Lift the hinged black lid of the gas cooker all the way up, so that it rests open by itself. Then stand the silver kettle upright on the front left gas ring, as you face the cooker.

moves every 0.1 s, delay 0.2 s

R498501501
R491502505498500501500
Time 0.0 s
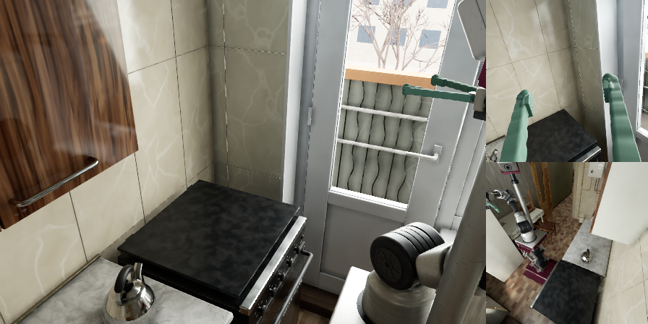C528 R610569478445507583583497556096e636594345

R481505510495500502494
R469509516491500503500
R460513520488500504496
R456517522487499505500
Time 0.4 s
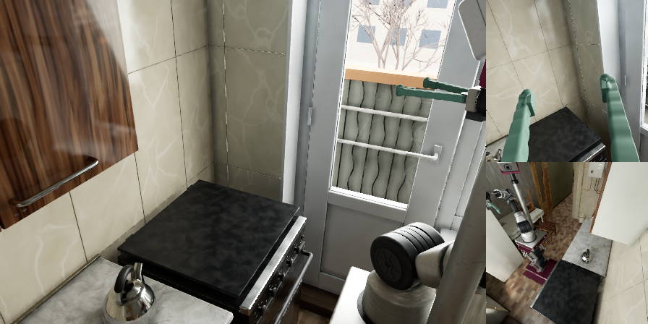C528 R605571480444510583583502556090e634591346

R455519523486499506496e492481513
R456521523486500506500e493482515
R456522522486500506496
R456524521485499506500
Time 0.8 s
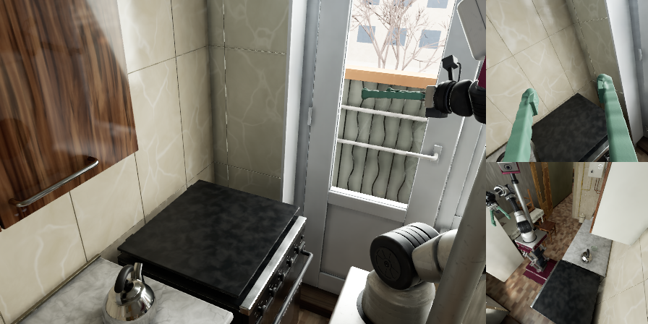C528 R586579489443522579582520554082e627578354

R457526521485499506496
R459528521486500506500
R460530520486500506496
R462531518486499506500
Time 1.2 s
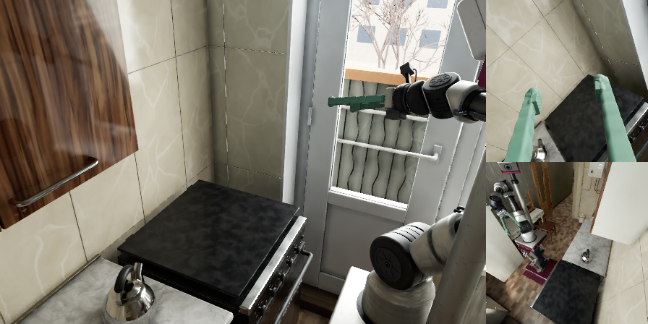C528 R567590498440534572579538548074e622565367

R463533518486499506496e505489530
R465536518486500505500e506490532
R467539517486500505496e504491534
R469541515487499506500e501492534
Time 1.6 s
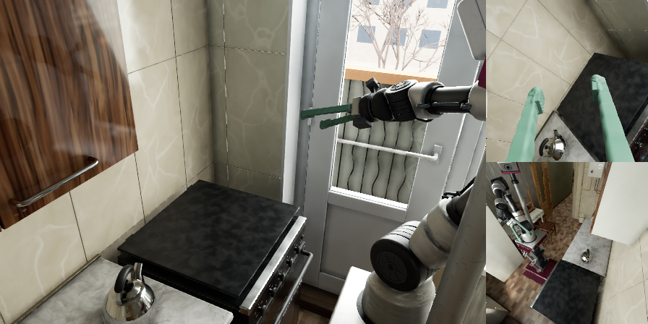C528 R551604506436543563574554539066e619555386

R471543514487499506497e495493534
R473545512487500505500e484493533
R475547511487500505496
R479548509488500505500
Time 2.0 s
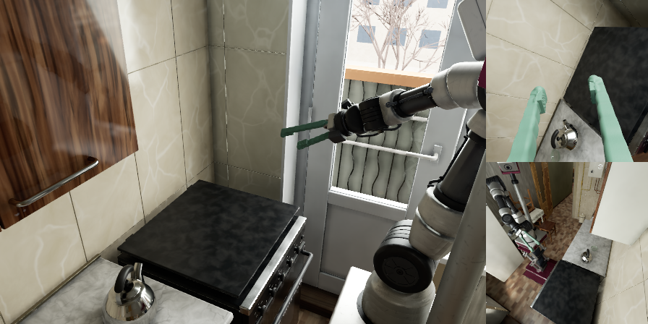C528 R538622512431550553569567527059e613549408

R483549508489500505500
R486550507490501504500
R488551505490501504495
R491551503490500504500
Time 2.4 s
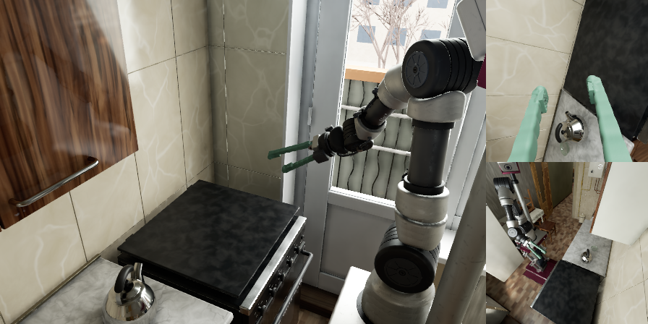C528 R530644515427553543564575515055e587546428

R494550502491500504497
R498550500492500503500
R502551498493500503500
R507549495493500503500
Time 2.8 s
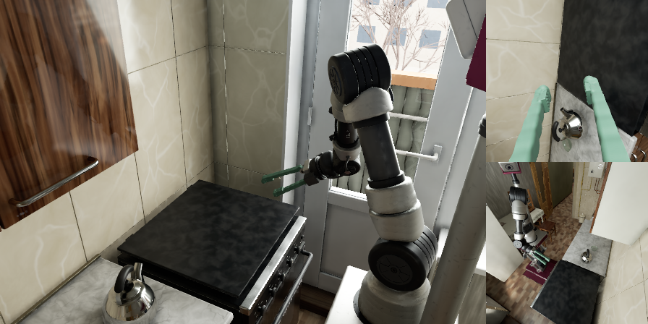C528 R525667517425555535560580503047e560555449

R513548492493500504496
R521545487494500504500e478553552
R521545488495500504500e479556547
R511551493495499502500e482559543
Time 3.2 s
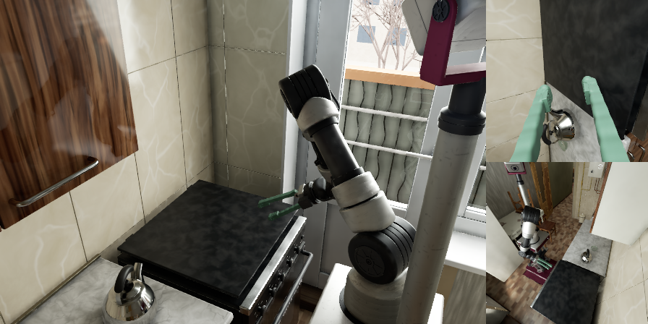C528 R524690517423556529557582494043e550572473

R506553495495499501500e487558537
R507551495495500501500e492555532
R510546493496500501497e496552526
R514535491498500501500e495542517
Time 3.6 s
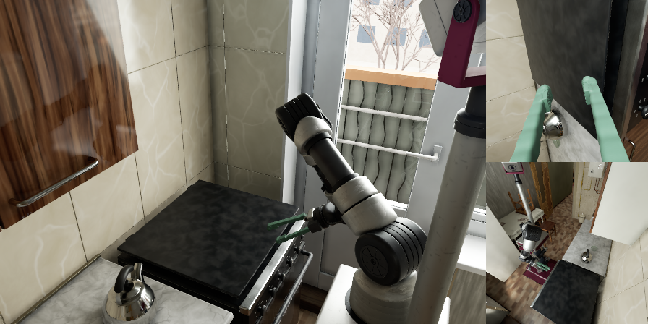C528 R530712513420555525554583488043e546597493

R514523493499500501500
R506514496
R501507499
hold
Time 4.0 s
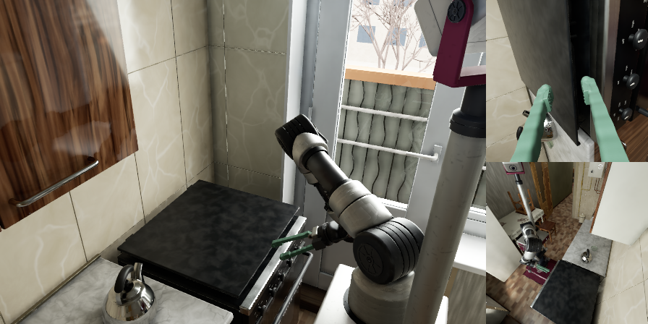C528 R534726511419554523552584486040e548616504

hold
hold
R501499499499500500500
R499501500
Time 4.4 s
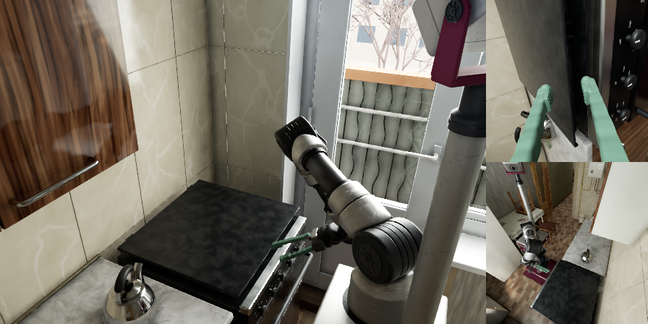C528 R533727511419555523553584486040e548618505

R491506502
R481511505500499500500
R475513506
R476512506e473506487
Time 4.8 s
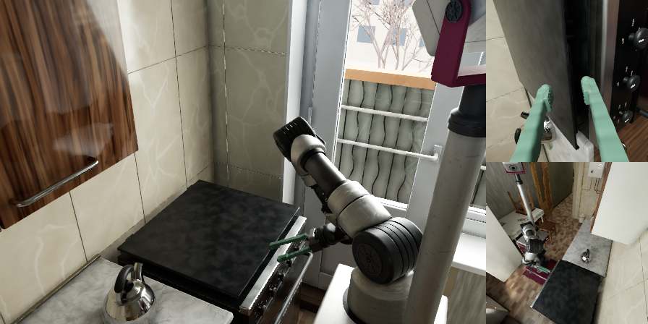C528 R530729512419555522552584485040e547618505

R482510504
R487506502
R494499502
R499492501
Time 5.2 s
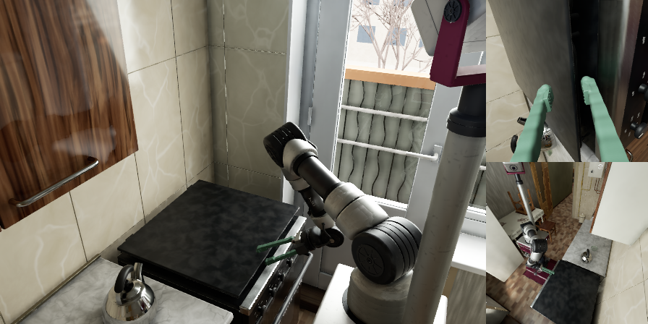C528 R520734514419555522552584485040e540620502

R502487499
R501484499
R500476500
R499469501
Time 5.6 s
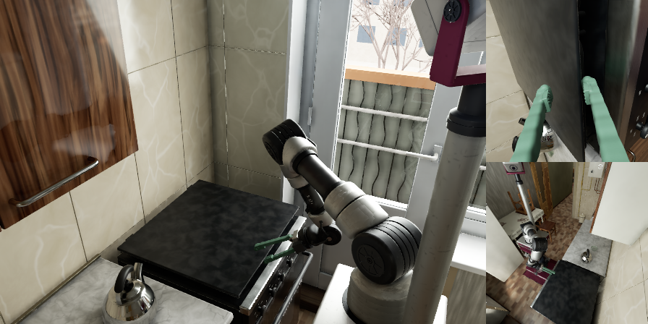C528 R519732515420555522553583485042e539618500

R497461502e493462477
R496453503e494455471
R493447504e498449465
R490443506e502446460
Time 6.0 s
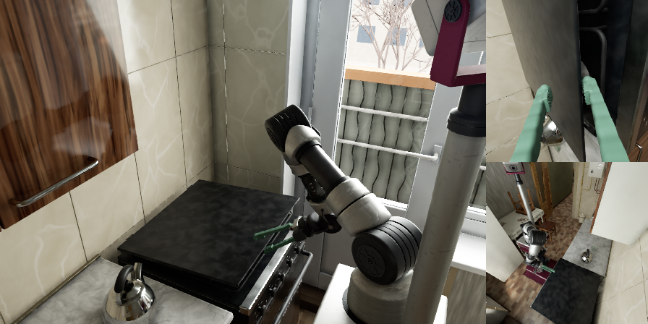C528 R518718515420556522553583484043e540605496

R487443507e504449457
R484443509e506453456
R480443511e507460457
R477445513e507467460
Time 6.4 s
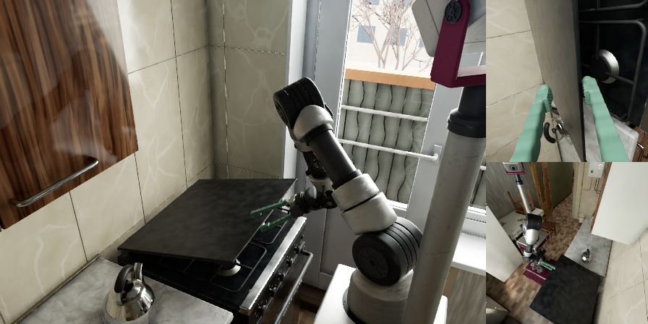C528 R514696517420556522554583484043e544582481

R474447514503500504500e506475466
R471447516503501505500e505482472
R470449517503501506500e502488478
R469449517503501506500e499492483
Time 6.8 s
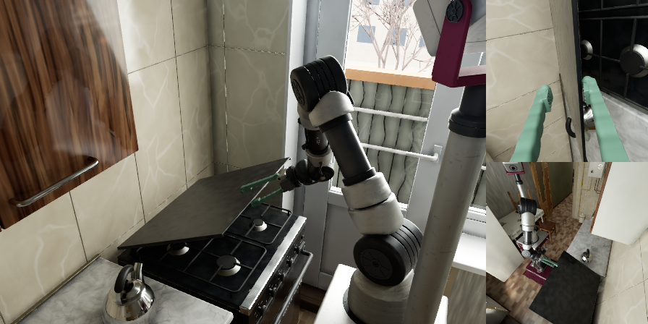C528 R506674521419554523552584484042e552565463

R467452518503502507500e495497488
R464452519503502508500
R463455519503502508500
R463457520504502508500
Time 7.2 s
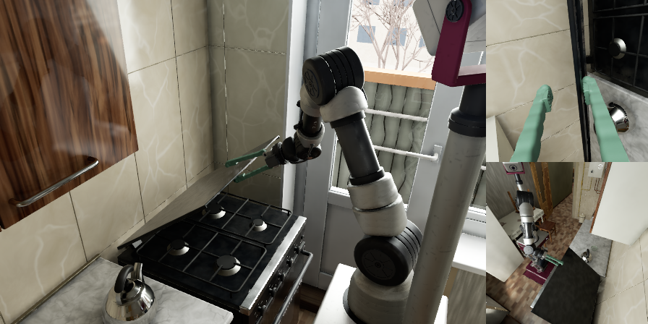C528 R493654528416548527545588485042e557557452

R461459521504503509500
R459461522504503509500
R458463522504503509500
R456465523504503509500
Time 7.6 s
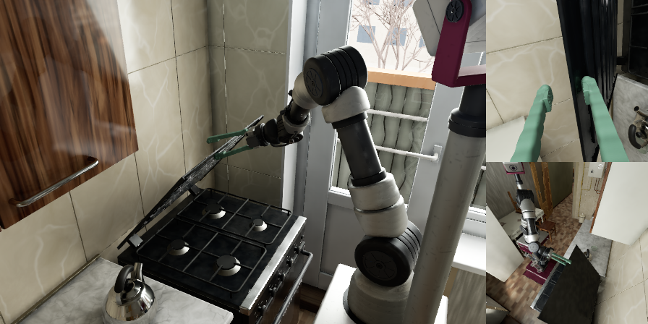C528 R478637537413538532535593487041e558556449

R455468524503503509500e464522515
R455471524503503509500
R453475524504503508500
R453478524504503508500
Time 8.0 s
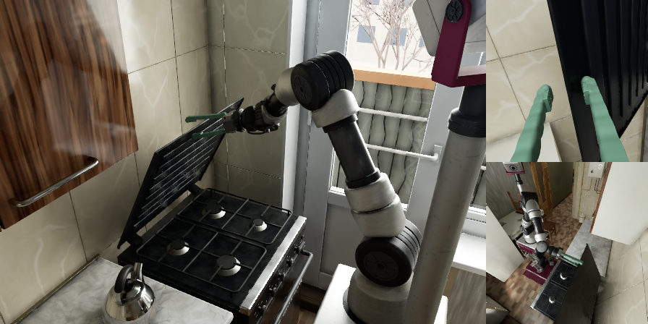C528 R460623546411526537524596489041e552559450

R453481525504503507500
R453484525503503507500e457540525
R455488524503502506500e458544526
R459491521503502505500
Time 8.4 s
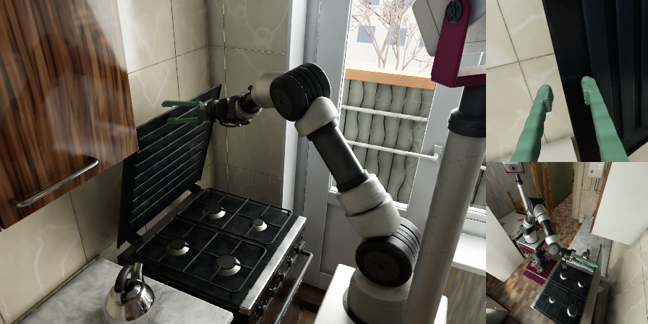C528 R439614557411516542514599493041e541567455

R466494518502502504500
R474496515501501503500
R480497511501501503500
R485498509
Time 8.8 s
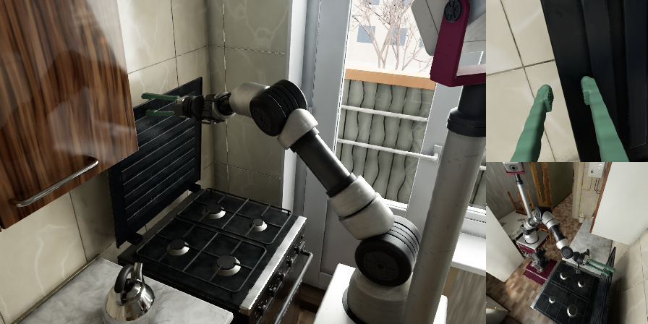C528 R421611566411510545509600496040e530578462

R489498506
R493499504
R495500502
R496500501
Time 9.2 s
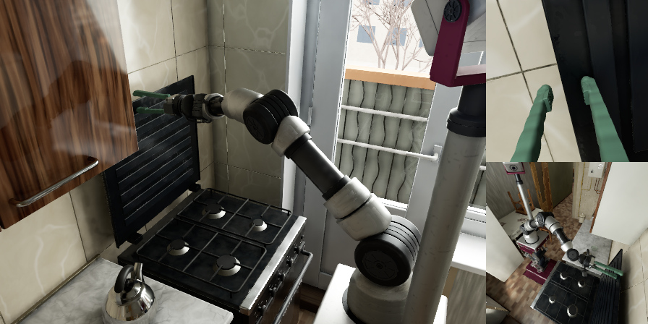C528 R414610570411508545507600496040e527585467

R497500500
R499500499
R500500499
R500501499
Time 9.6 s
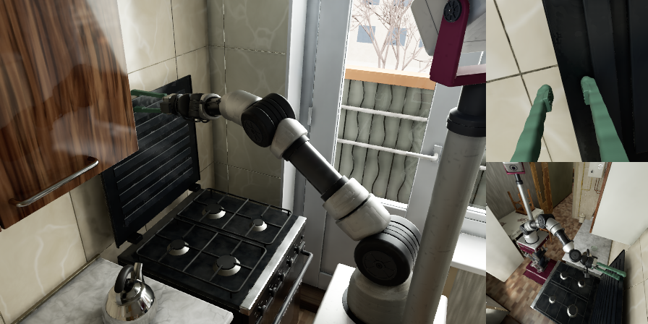C528 R412610571411507545506600496040e525588469

R499501499
R499501499
hold
hold
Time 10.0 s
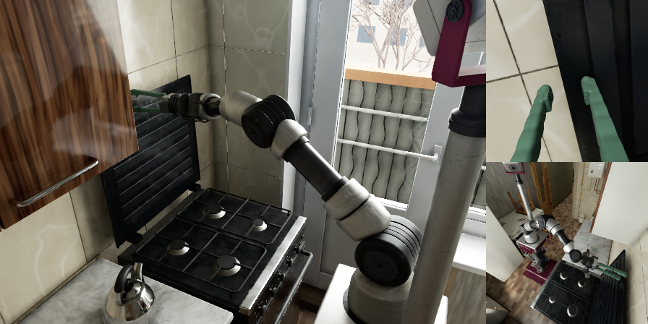C528 R411610572411508545507600496041e525590470

R509503491
R519507482
R529511471500499499500
R532515462499499498500
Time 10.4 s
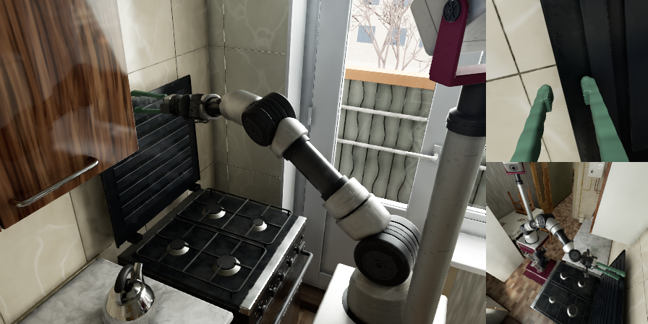C528 R413612570411508545507600496040e526588469

R526523458497498496500e498490482
R517530455495497494500
R510533455495497494500
R507534454494497493500
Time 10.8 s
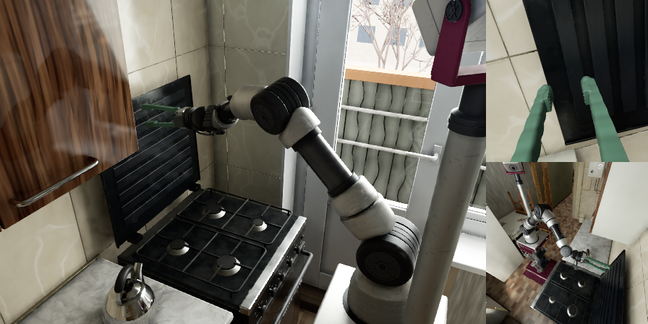C528 R425620555411512544510599494040e531575458

R505534454494497493500
R505534455494497493500
R505535455494496493500
R505534455494496493500e485509492
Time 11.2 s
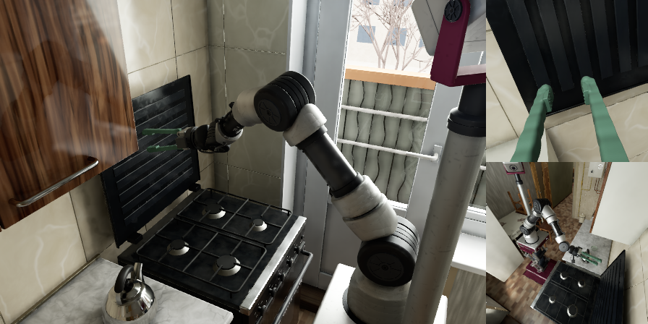C528 R427635536411523539519597486040e533570449

R505533456494497493500
R504534454494497493500
R505534455494497494500
R506534456494497494500
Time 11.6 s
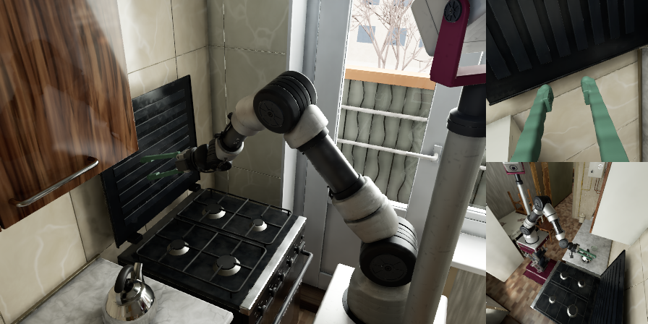C528 R429650517412535533530593479040e532568442

R506534455494497493500
R505534455494497493500
R505534456494497493500
R506534456494497493500
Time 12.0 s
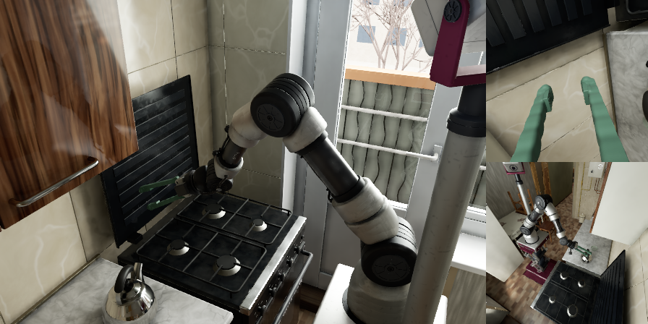C528 R431665498415546526539588472040e530568437

R506533457494497494500
R506533456495497494500e477518493
R505532457495497494500e477519493
R505529461495497494500e479519496
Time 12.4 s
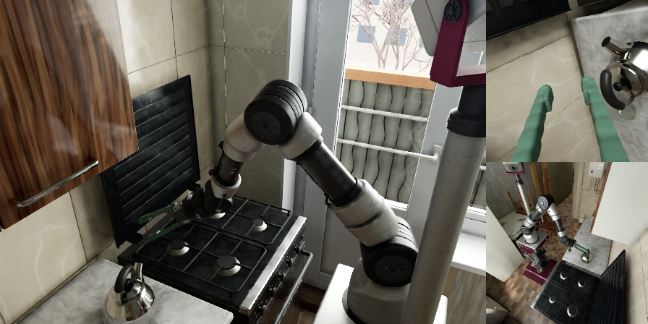C528 R433680480419556518548581467040e527570432

R505522471496498496500
R504515479497499497500
R502506489498499498500
R501501495
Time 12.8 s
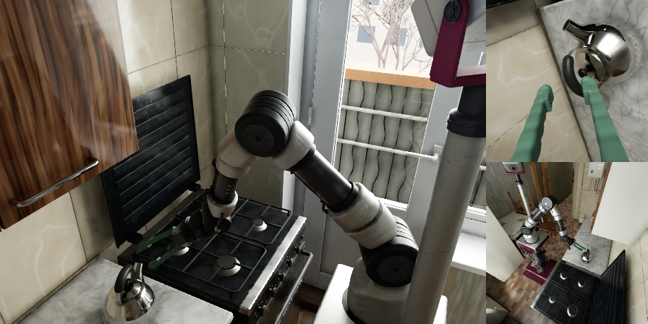C528 R434692465423562512555575463040e522573427

hold
hold
hold
R502499499
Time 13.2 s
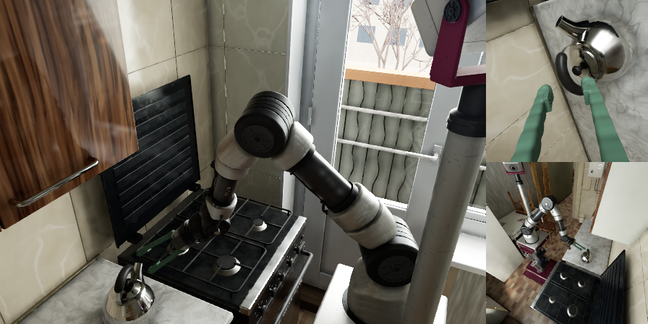C528 R434693464423563511556574463040e521574426

R503499498
hold
hold
hold
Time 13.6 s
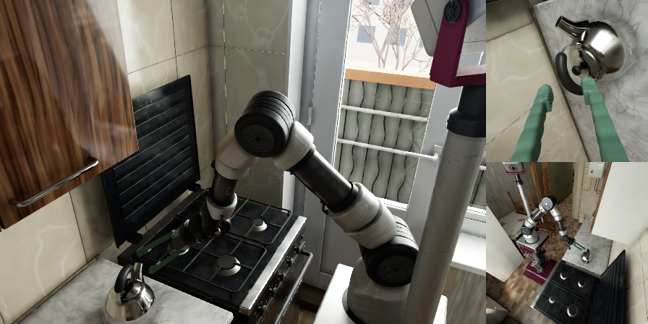C528 R434693463423563511556574463040e521573426

R493504503501499500500
R484510508
R479515510501499500500
R477517511
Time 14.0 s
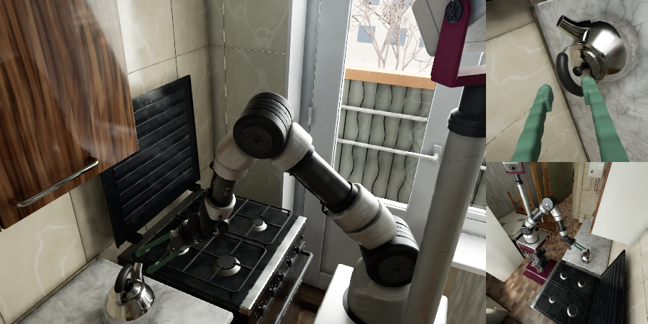C528 R432694464423563511556574464040e520574427

R478517507501499500500
R481515504
R485512502501500501500
R490509501
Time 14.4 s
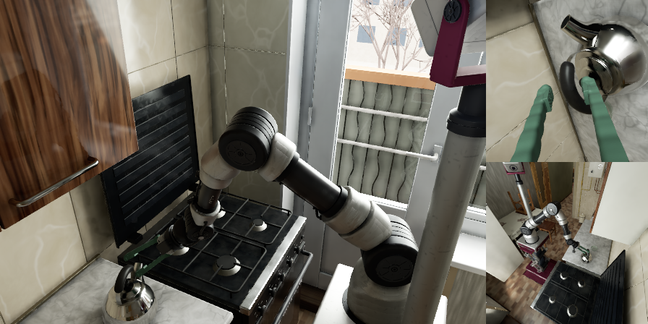C528 R422702469424564510557574465040e513583430

R492507500
R494505500
R498503499
hold
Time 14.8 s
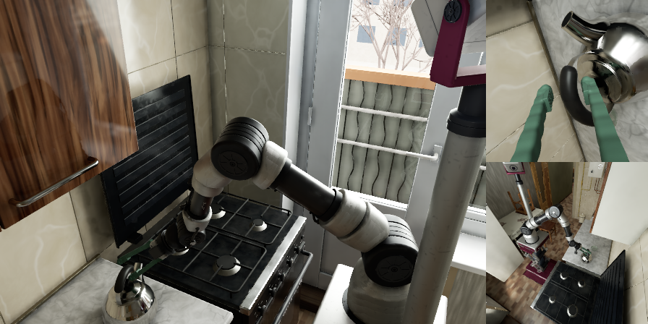C528 R416706470423563511557575466040e509589431

R501499498
R501499499500500500460
hold
R501500499
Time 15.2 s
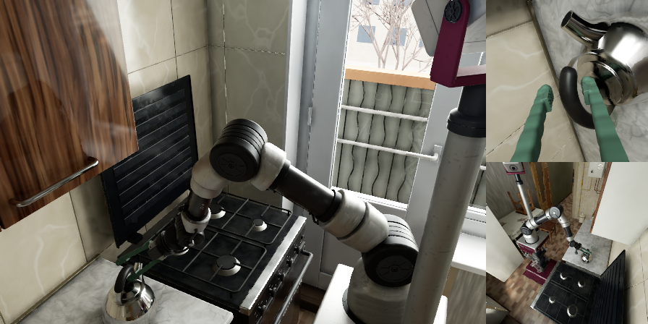C528 R416706470423563511557575466040e508590431

hold
R501498498
hold
hold
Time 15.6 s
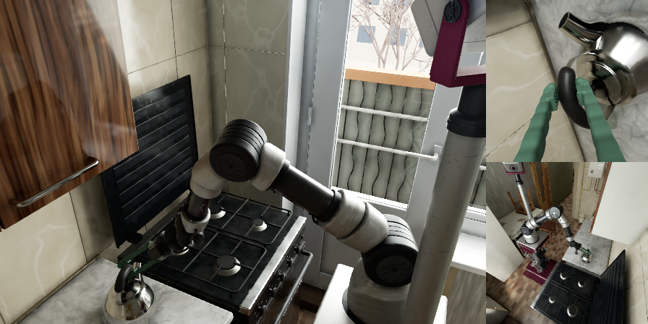C528 R416707470423563511557575466023e508590431

hold
hold
R501499498
R501498498
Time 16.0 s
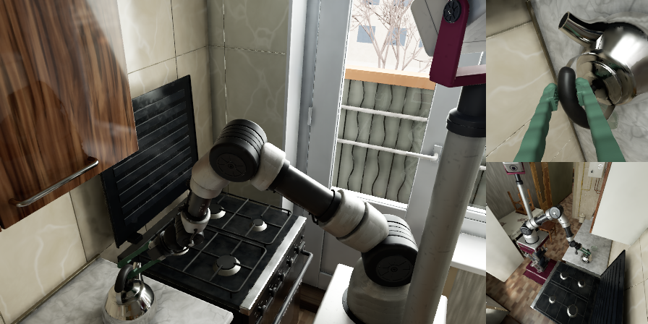C528 R416707470423563511557575465023e508590431

R502493498
R503486498
R506477498
R510473497
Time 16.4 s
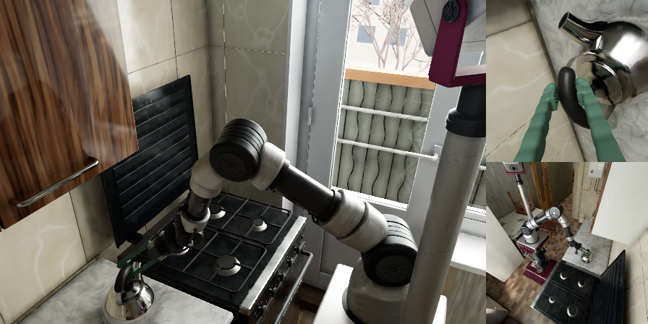C528 R415706470424564511557575466022e508590431

R511472497e506493506
R509477497e504497506
R506486497
hold
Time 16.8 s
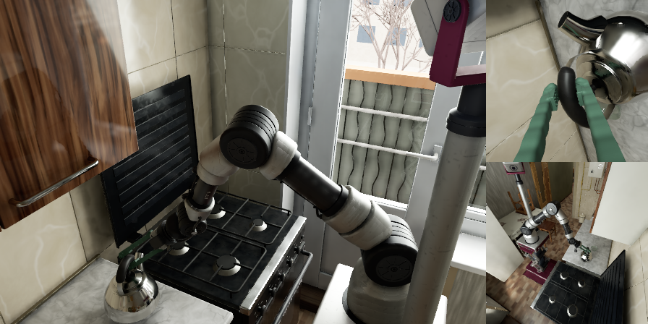C528 R418696469424563511557575466022e514582431

hold
R502497498
R504496499
R512496505500501500500
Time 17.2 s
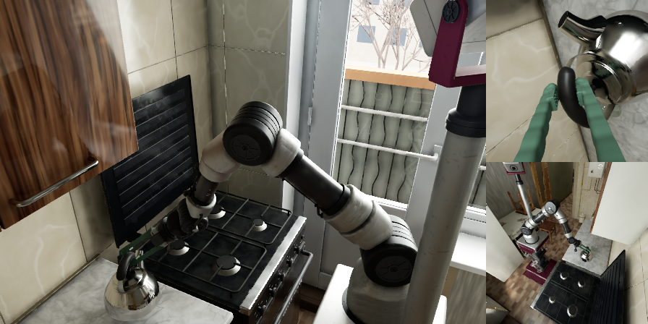C528 R419695469423563511557575466022e516580430

R522497513500502500500
R533497520500503501500
R540496524499504501500
R543496528499504500500
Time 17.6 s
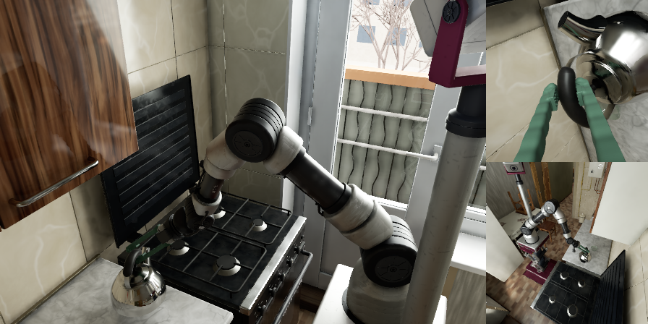C528 R425694474423563513556575465022e517579432

R543496529500504499500
R543497529500504500500
R543496528500505500500e502506521
R544497528500505500500
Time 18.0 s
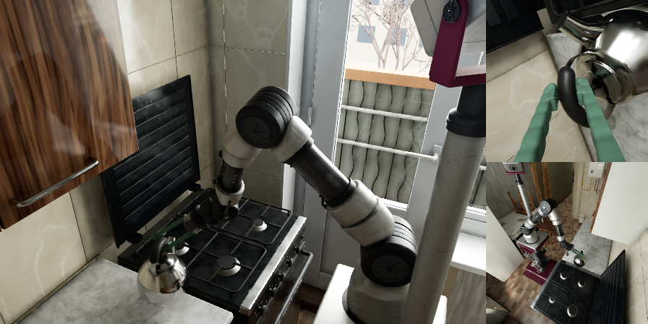C528 R442694486424563517554575461022e523575439

R543496528500504500500
R543497529500504500500
R543496530500505500500
R543496529500505500500
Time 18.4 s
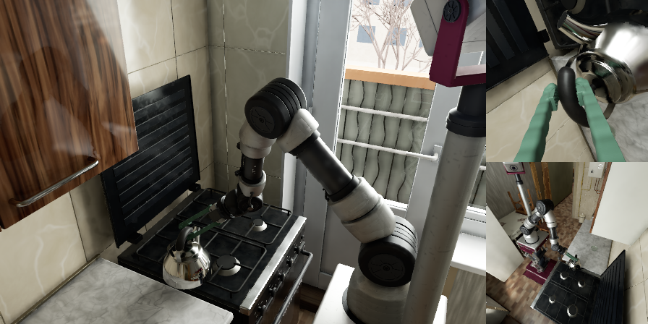C528 R460693499425563521551575457022e528572446

R543497528500505500500e504508522
R542499527500504500500e501511522
R539502526500504500500e501514524
R530509519500503500500
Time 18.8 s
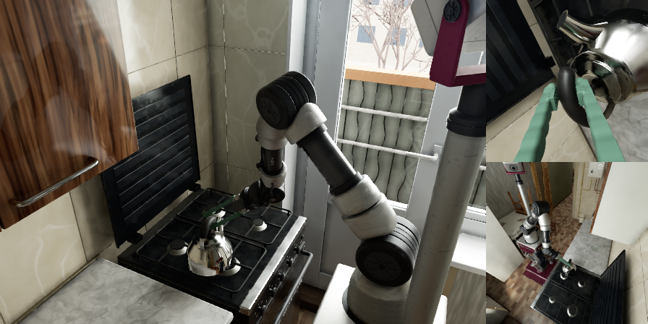C528 R478693512427563526547574453022e534571455

R521515512500503500500
R510514505
R504510501
R502506498
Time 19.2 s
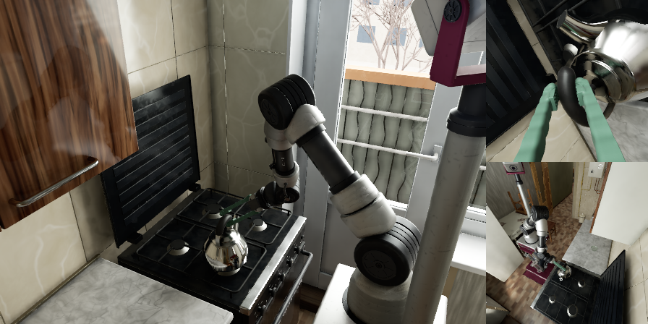C528 R489698521428563530545575451022e535575464

R503503498
hold
hold
hold
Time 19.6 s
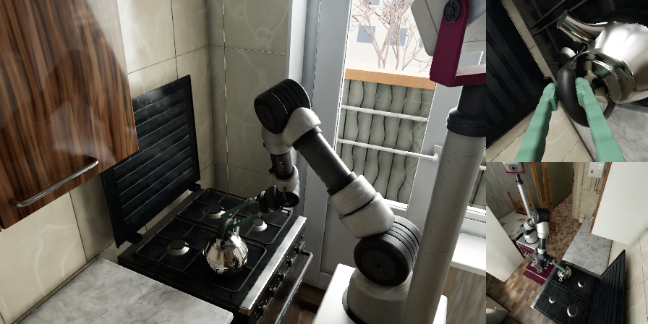C528 R489702521428563530545574451022e533579466

R502500499500500500517
R502499499
hold
R503498498500499499525
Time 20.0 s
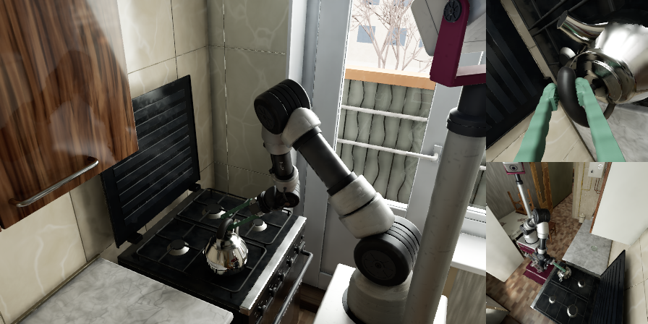C528 R489702521428563529545574450027e533579467

R505498497
R508495497500500500535
R515492494
R521486491500500500520
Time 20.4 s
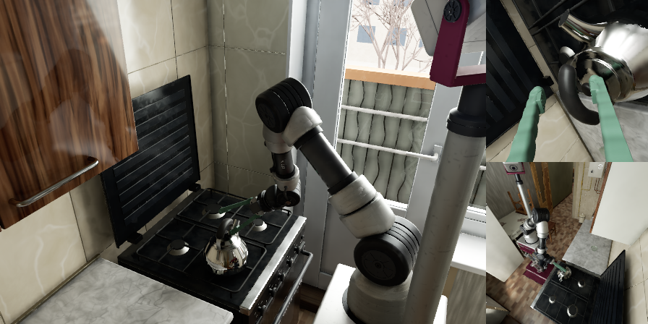C528 R490701520428563529546574451062e534578466

R519473492
R513462494
R507454497e521473474
R503454499e521476473
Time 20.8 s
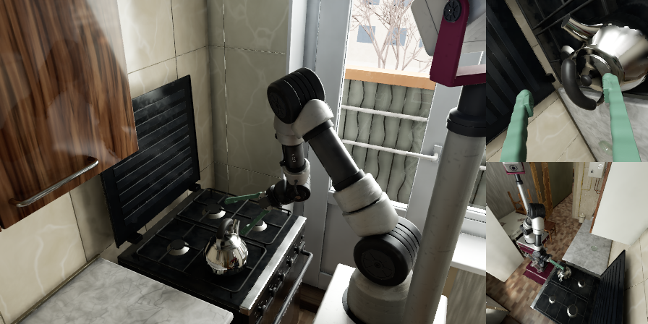C528 R497692517428563529545574451096e540572464

R501461500
R502472500
R501485500
R501495500
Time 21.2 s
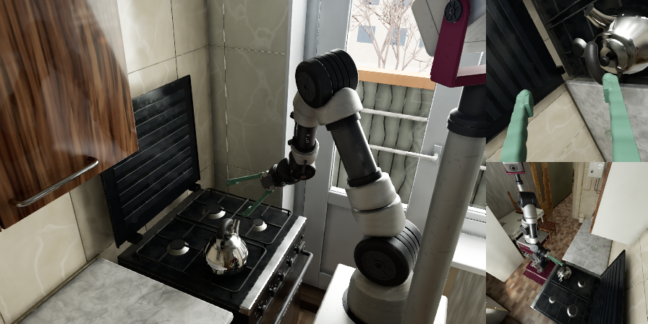C528 R498674517428563529546574451096e554558451

hold
hold
hold
hold
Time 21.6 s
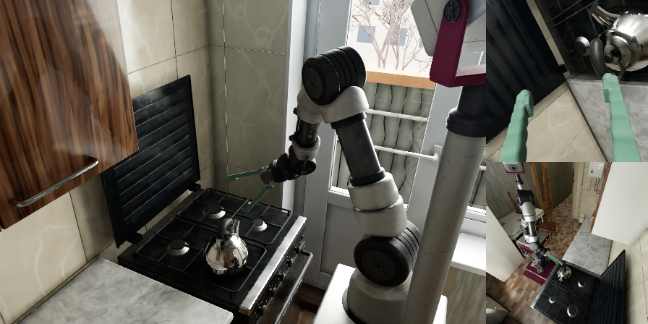C528 R498672517428563529546574451096e558556449

R502500500
hold
hold
hold
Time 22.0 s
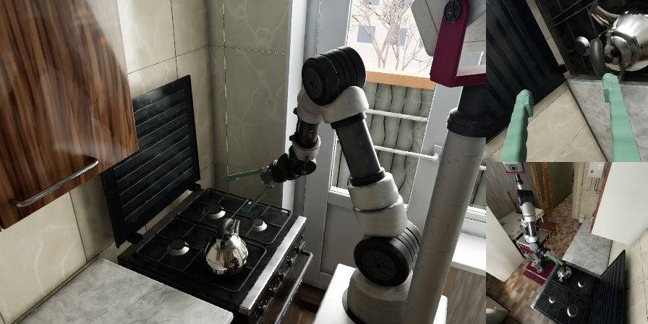C528 R498672517428563529546574451096e558556449

hold
hold
hold
hold
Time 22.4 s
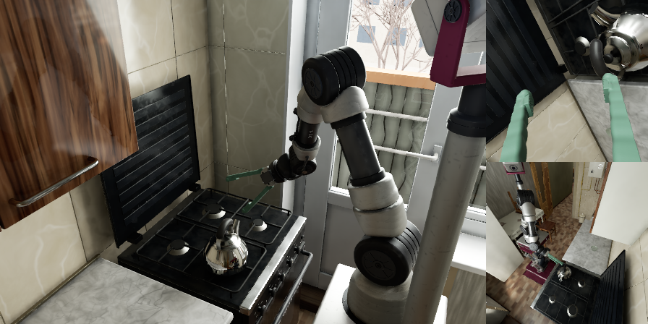C528 R498672517428563529546574451096e557556449

hold
hold
hold
hold
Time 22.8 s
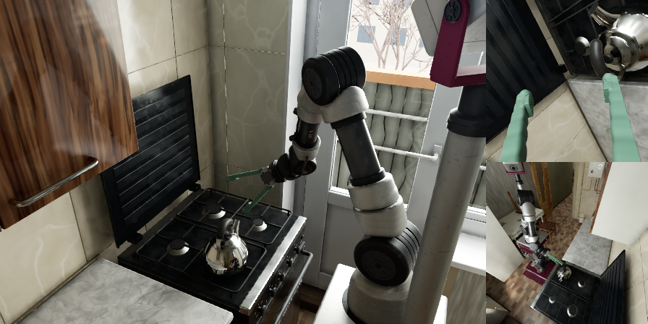C528 R498672517428563529546574451096e557556449

hold
hold
hold
hold
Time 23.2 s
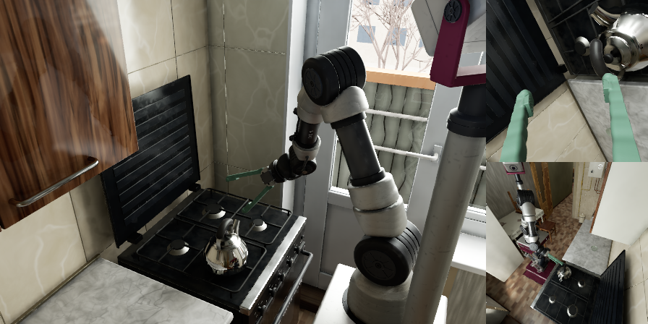C528 R498672517428563529546574451096e557556449

hold
hold
hold
hold
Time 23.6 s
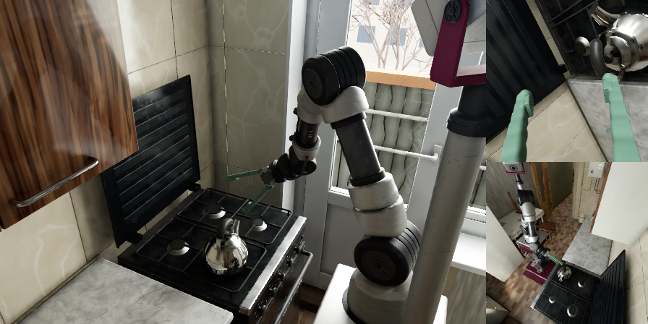C528 R498672517428563529546574451096e557556449

done
